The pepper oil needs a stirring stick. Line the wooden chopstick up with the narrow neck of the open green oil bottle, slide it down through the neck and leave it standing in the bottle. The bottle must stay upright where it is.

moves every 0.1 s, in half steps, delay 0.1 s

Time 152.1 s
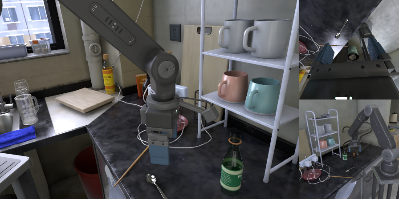C523 R505574352500600500473500404094

hold
R500500504500498500500
R498502510500496500500
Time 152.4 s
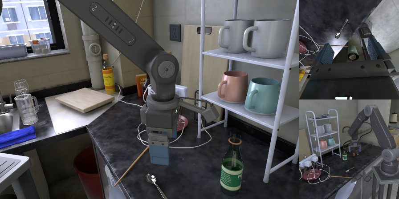C523 R505574352500600500473500404094

R495504522500490500500
R492506535500484500500
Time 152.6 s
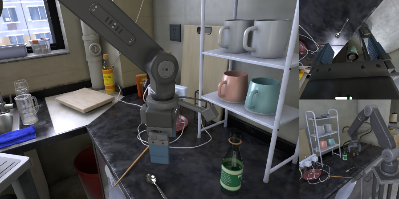C523 R504575354500600500476500403094

R490510549500476500500
R487514561500470500500
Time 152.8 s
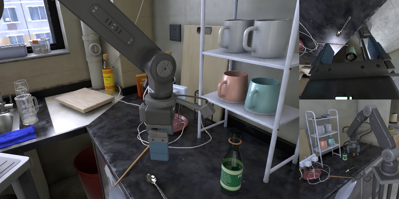C523 R503576359500600500484500401094

R485516567500466500500
R485518567500464500500
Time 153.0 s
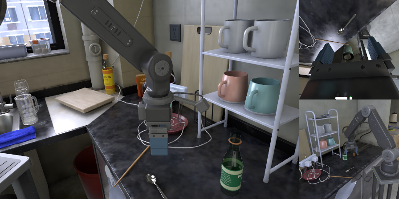C523 R502577366500600500497500400094

R487518566500464500500
R486520564500464500460
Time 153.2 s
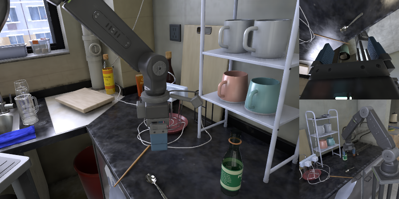C523 R501579373500600500510500400094

R485522562500464500460
R487524561502462499460
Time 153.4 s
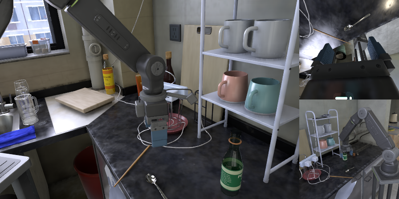C523 R499581380500600500523499403094

R487526561503462501500
R487526561501464502460
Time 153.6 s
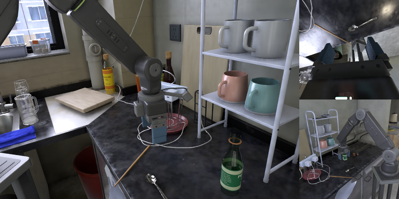C523 R498584386500600500537500407079

R489528561500464500460
R488532559500464500461
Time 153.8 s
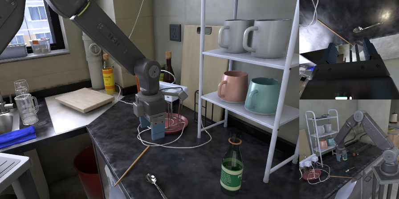C523 R497587393500600500548500413061

R487534557500464500500
R485536558500464500500
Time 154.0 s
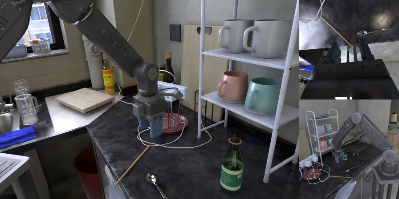C523 R495591399500600500560500420043

R488542559500462500500
R488548559502462499500
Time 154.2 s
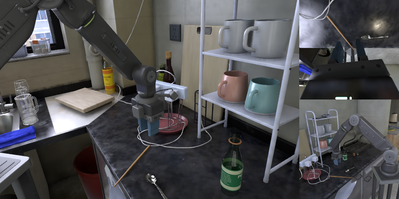C523 R494595405500600499570500429031

R487554557502464499500
R488562554500466500500
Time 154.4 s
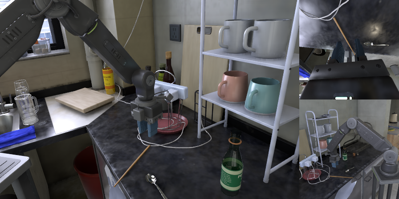C523 R493601411500600500579500439031

R491564546500472500500
R492560535500482500500
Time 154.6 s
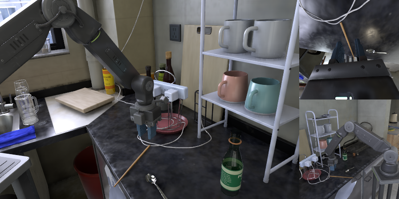C523 R492608416500600500585500448031

R497546521502490499500
R501532511
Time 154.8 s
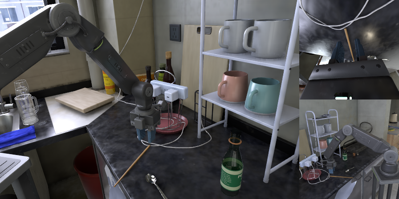C523 R491613419500600500587500451031

R502516504
hold
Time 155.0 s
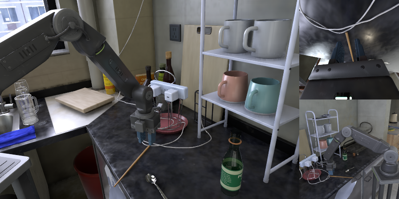C523 R492615419500600500588500452031

hold
R499500498
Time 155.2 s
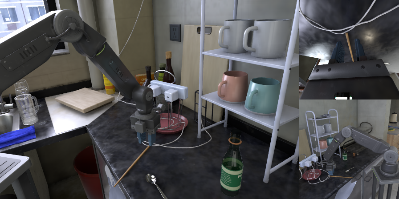C523 R492615420500600500588500452031

hold
R500502500501500502500
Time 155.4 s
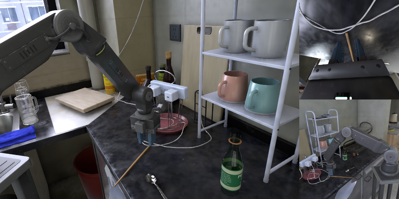C523 R491615419500600500588500452031

R498504501
R498510501499500503500
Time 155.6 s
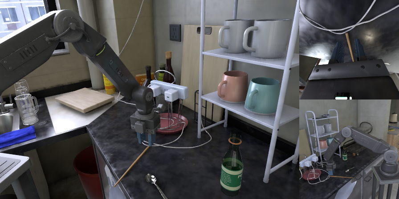C523 R491615419500600501588501452031

R496516502502500504500
R496524502502500504500
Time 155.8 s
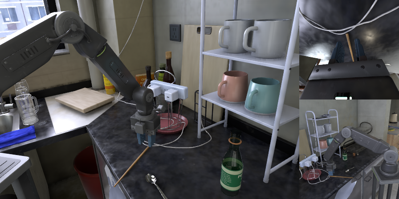C523 R491617420498600501588502452031

R498528501
R500526500501500502468
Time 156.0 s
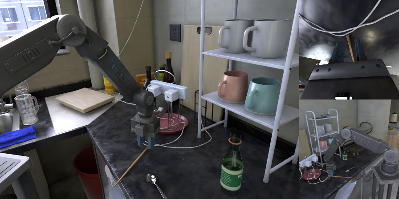C523 R491620420498600501587503452031

R500520500
R500512500
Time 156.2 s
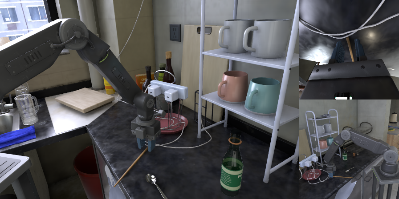C523 R491622420497600502587503452031

R500506500
R500502500
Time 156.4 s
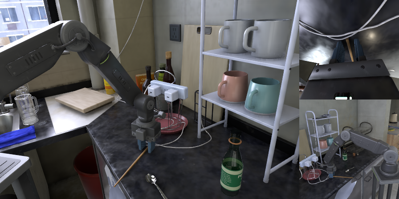C523 R491623420497600502587503452020

hold
hold
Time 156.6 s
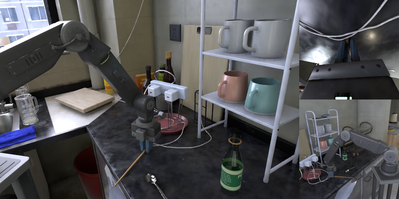C523 R491623420497600502587503452006

hold
hold
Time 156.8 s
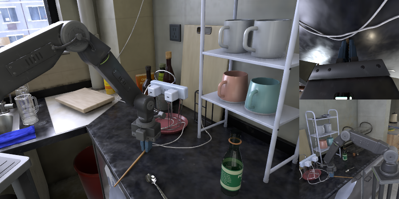C523 R491623420497600502587503452005

hold
R500492500
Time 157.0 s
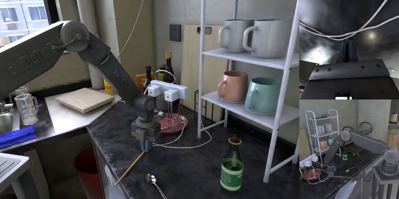C523 R491623420497600502587503452005

R500482500
R502466499502500499500
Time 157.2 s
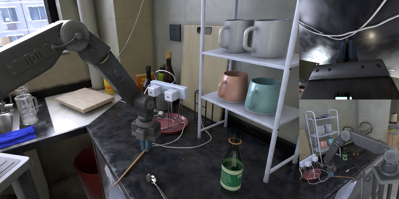C523 R491621420497600502587503452005

R504452498503500496500
R507432497508502494500
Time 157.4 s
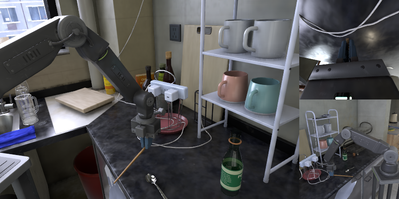C523 R491616419498600503588503452005

R511416495512502492500
R517404490516502488500
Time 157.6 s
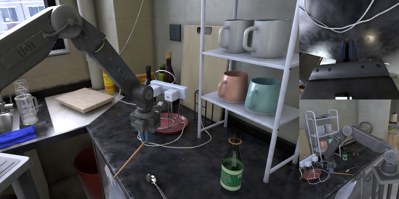C523 R492608419501600507587502451005

R521400483520502486500
R528396480524504484500
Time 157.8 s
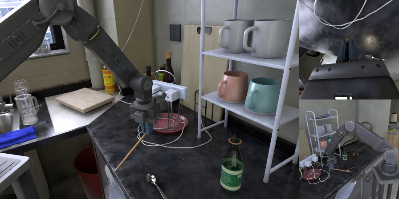C523 R494597417507599514587501450005

R532398478525504483500
R534400475525504482500
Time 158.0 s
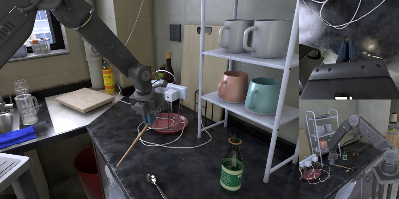C523 R498586415513596523586501449005

R537402471526504481500
R540402468528504480500
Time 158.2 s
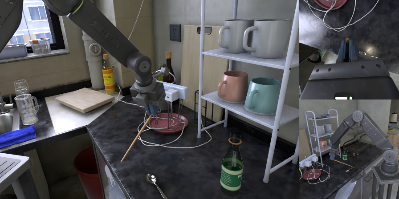C523 R501576412520593532585499448005

R544404466530504479500
R547408464530504479500
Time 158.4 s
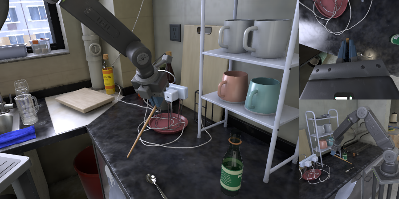C523 R506565408528587541584498447005

R548412462530504479500
R548416462530504479500
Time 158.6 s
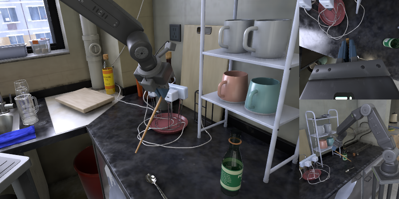C523 R511556404535579550583498445005

R549418459530504479500
R551422458530504479500
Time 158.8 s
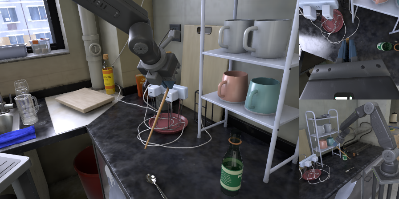C523 R516547400542571557582498443005

R550426456529504477500
R552430455531504476500
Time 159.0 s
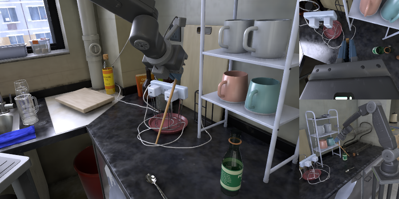C523 R521540395548561563581497442005

R553432453532504478500
R556436451532504478500
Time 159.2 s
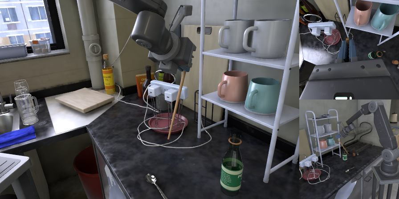C523 R527532390553549569580497440005

R557440448530504479500
R560446445530504479500
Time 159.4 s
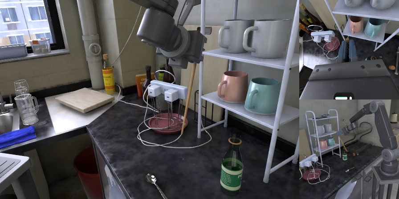C523 R533526385558537573579498439005

R559452443530504479500
R558462441530506479500
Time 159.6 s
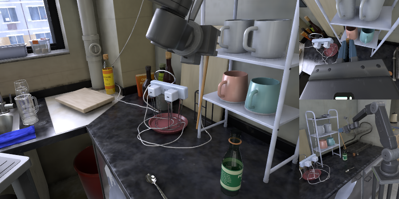C523 R539521379561524575578498437005

R557472444526506481500
R549484450521504483500
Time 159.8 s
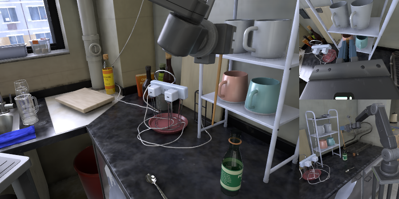C523 R545518373564512576576499436005

R540492459516502488500
R528498471512502492500
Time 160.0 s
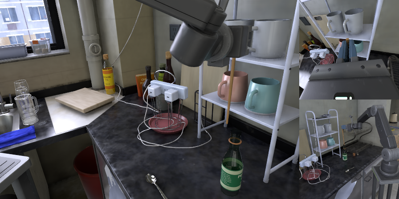C523 R549517368565505576576499435005

R518500482
R508502494502500499500
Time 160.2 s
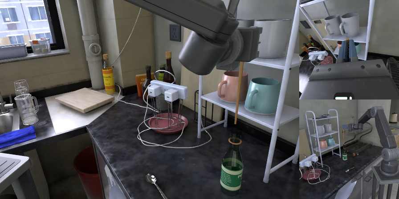C523 R551517366565502576576500435005

hold
hold
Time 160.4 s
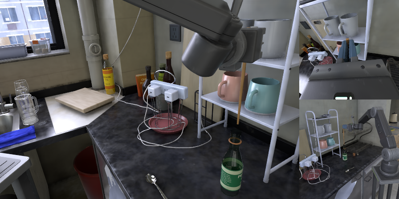C523 R552517366565502576576500435005

R500500500
hold
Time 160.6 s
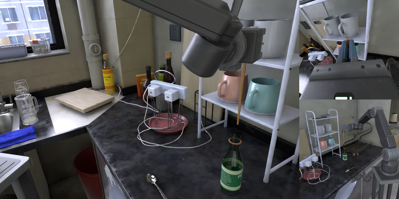C523 R552517366565502576576500435005

R500502500
R498510501
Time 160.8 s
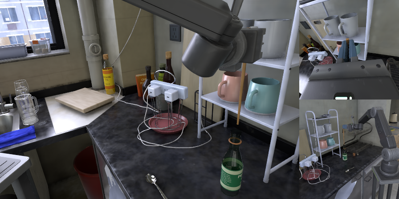C523 R552517366565502576576500435005

R498520501
R498530501
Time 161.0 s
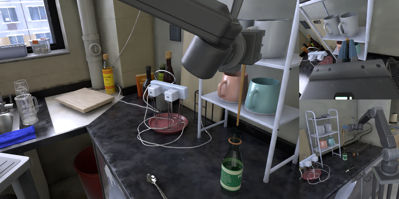C523 R551519366565502576576500435005

R498538501
R498542501
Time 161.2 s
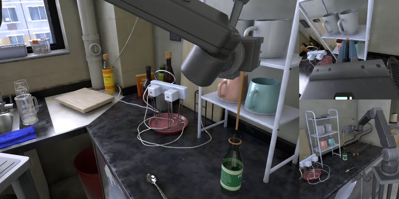C523 R551523366565502576576500435005

R500550500
R500560500
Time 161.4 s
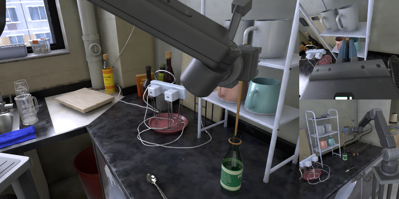C523 R551528366565502576576500435005

R499574498
R499582498
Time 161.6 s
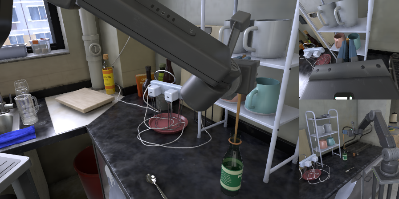C523 R551535366565502576576500435005

R500588500
R502590499
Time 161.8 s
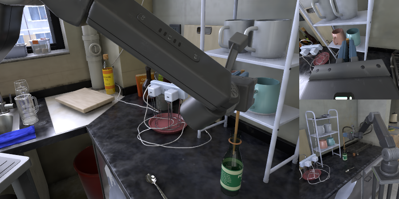C523 R551544366565502576576500435005

R500588500
R500582500
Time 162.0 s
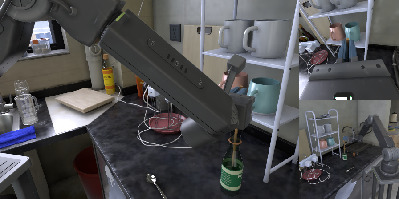C523 R551554366565502576576500435005

R500572500
R500558500
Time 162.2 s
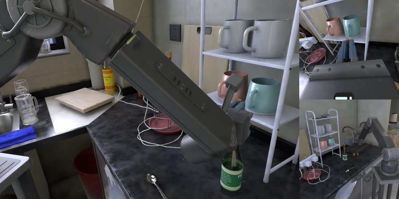C523 R551562366565502576576500435005

R500542500
R500528500
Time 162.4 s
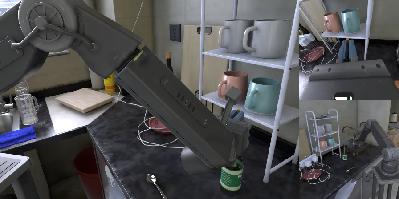C523 R551566366565502576576500435005

R500514500
hold
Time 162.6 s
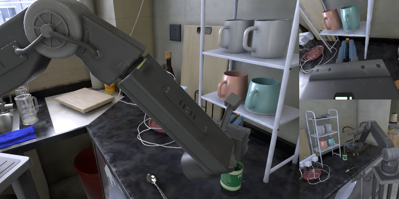C523 R551568366565502576576500435005

R500500500
hold
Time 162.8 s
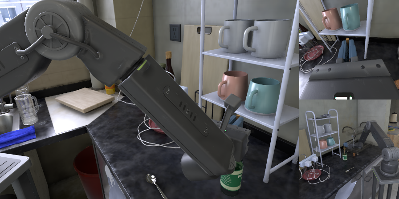C523 R551568366565502576576500435005

hold
R500500500502500499522
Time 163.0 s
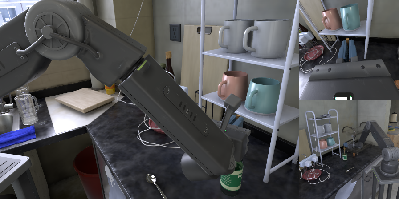C523 R551568366565502576576500435005

hold
R500500500500500500500
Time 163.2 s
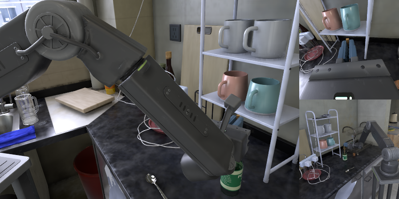C523 R551568366565501576576500435005

hold
hold
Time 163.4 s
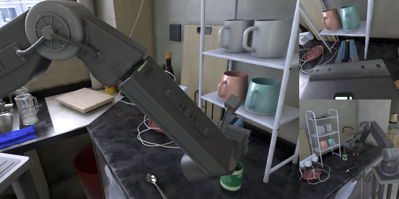C523 R551568366565501576576500435017

hold
hold
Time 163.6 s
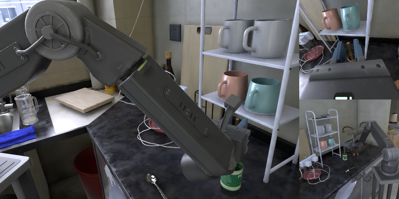C523 R551568366565501576576500435027

hold
R498500496500500500540
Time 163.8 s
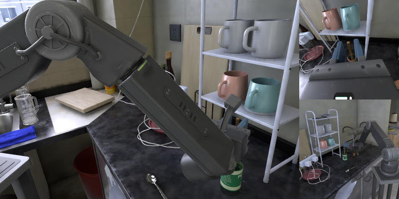C523 R551568366565501576576500435027

R493500490500500500540
R483498479500500500540
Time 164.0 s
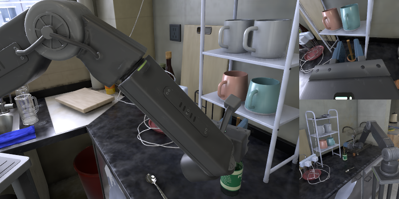C523 R551568365565501576576500435027

R471498467500500500540
R461494455500500500540
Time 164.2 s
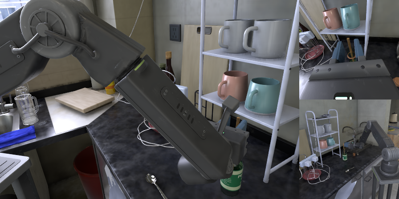C523 R548568362565501576576500435037

R453490443500500500540
R452486441500500500540
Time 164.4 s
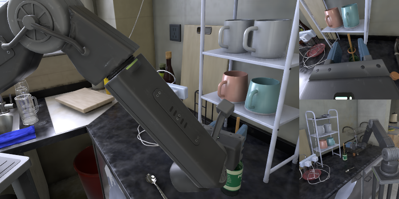C523 R543567356565501576576500435055

R456486450500500500539
R467488463
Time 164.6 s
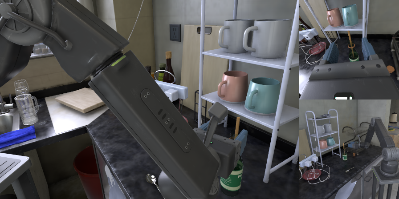C523 R538565350565502576576500435073

R479492475
R490496487
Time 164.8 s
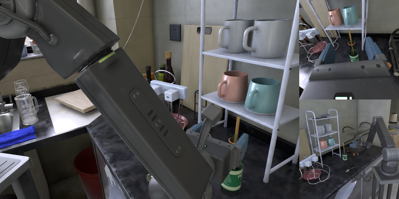C523 R535565347565502576576500435091

R497498495
R499498498
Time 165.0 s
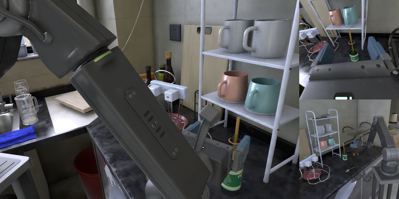C523 R535564347565502576576500435094

hold
hold
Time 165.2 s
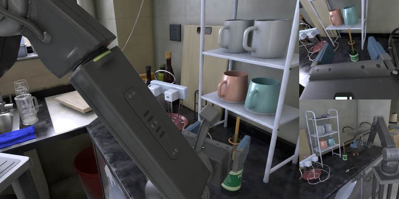C523 R535564347565501576576500435094

hold
hold
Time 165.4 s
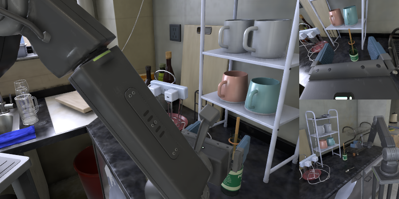C523 R535564347565501576576500435094

hold
hold
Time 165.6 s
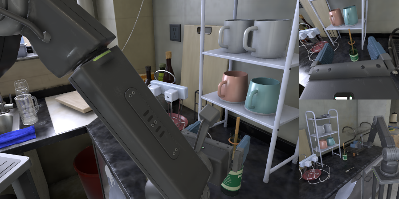C523 R535564347565501576576500435094

hold
hold
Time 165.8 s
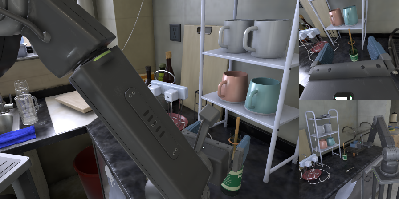C523 R535564347565501576576500435094

hold
hold
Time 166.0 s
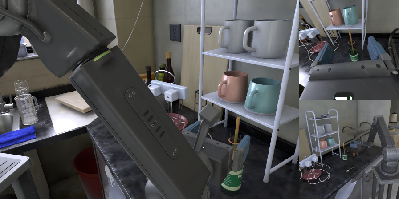C523 R535564347565501576576500435094

hold
hold
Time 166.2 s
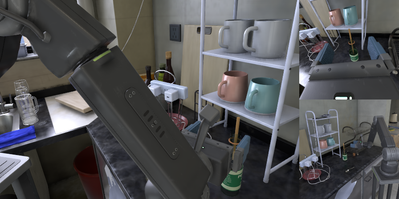C523 R535564347565501576576500435094

hold
hold
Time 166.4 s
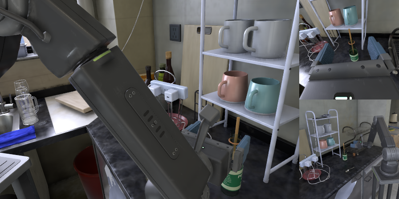C523 R535564347565501576576500435094

done
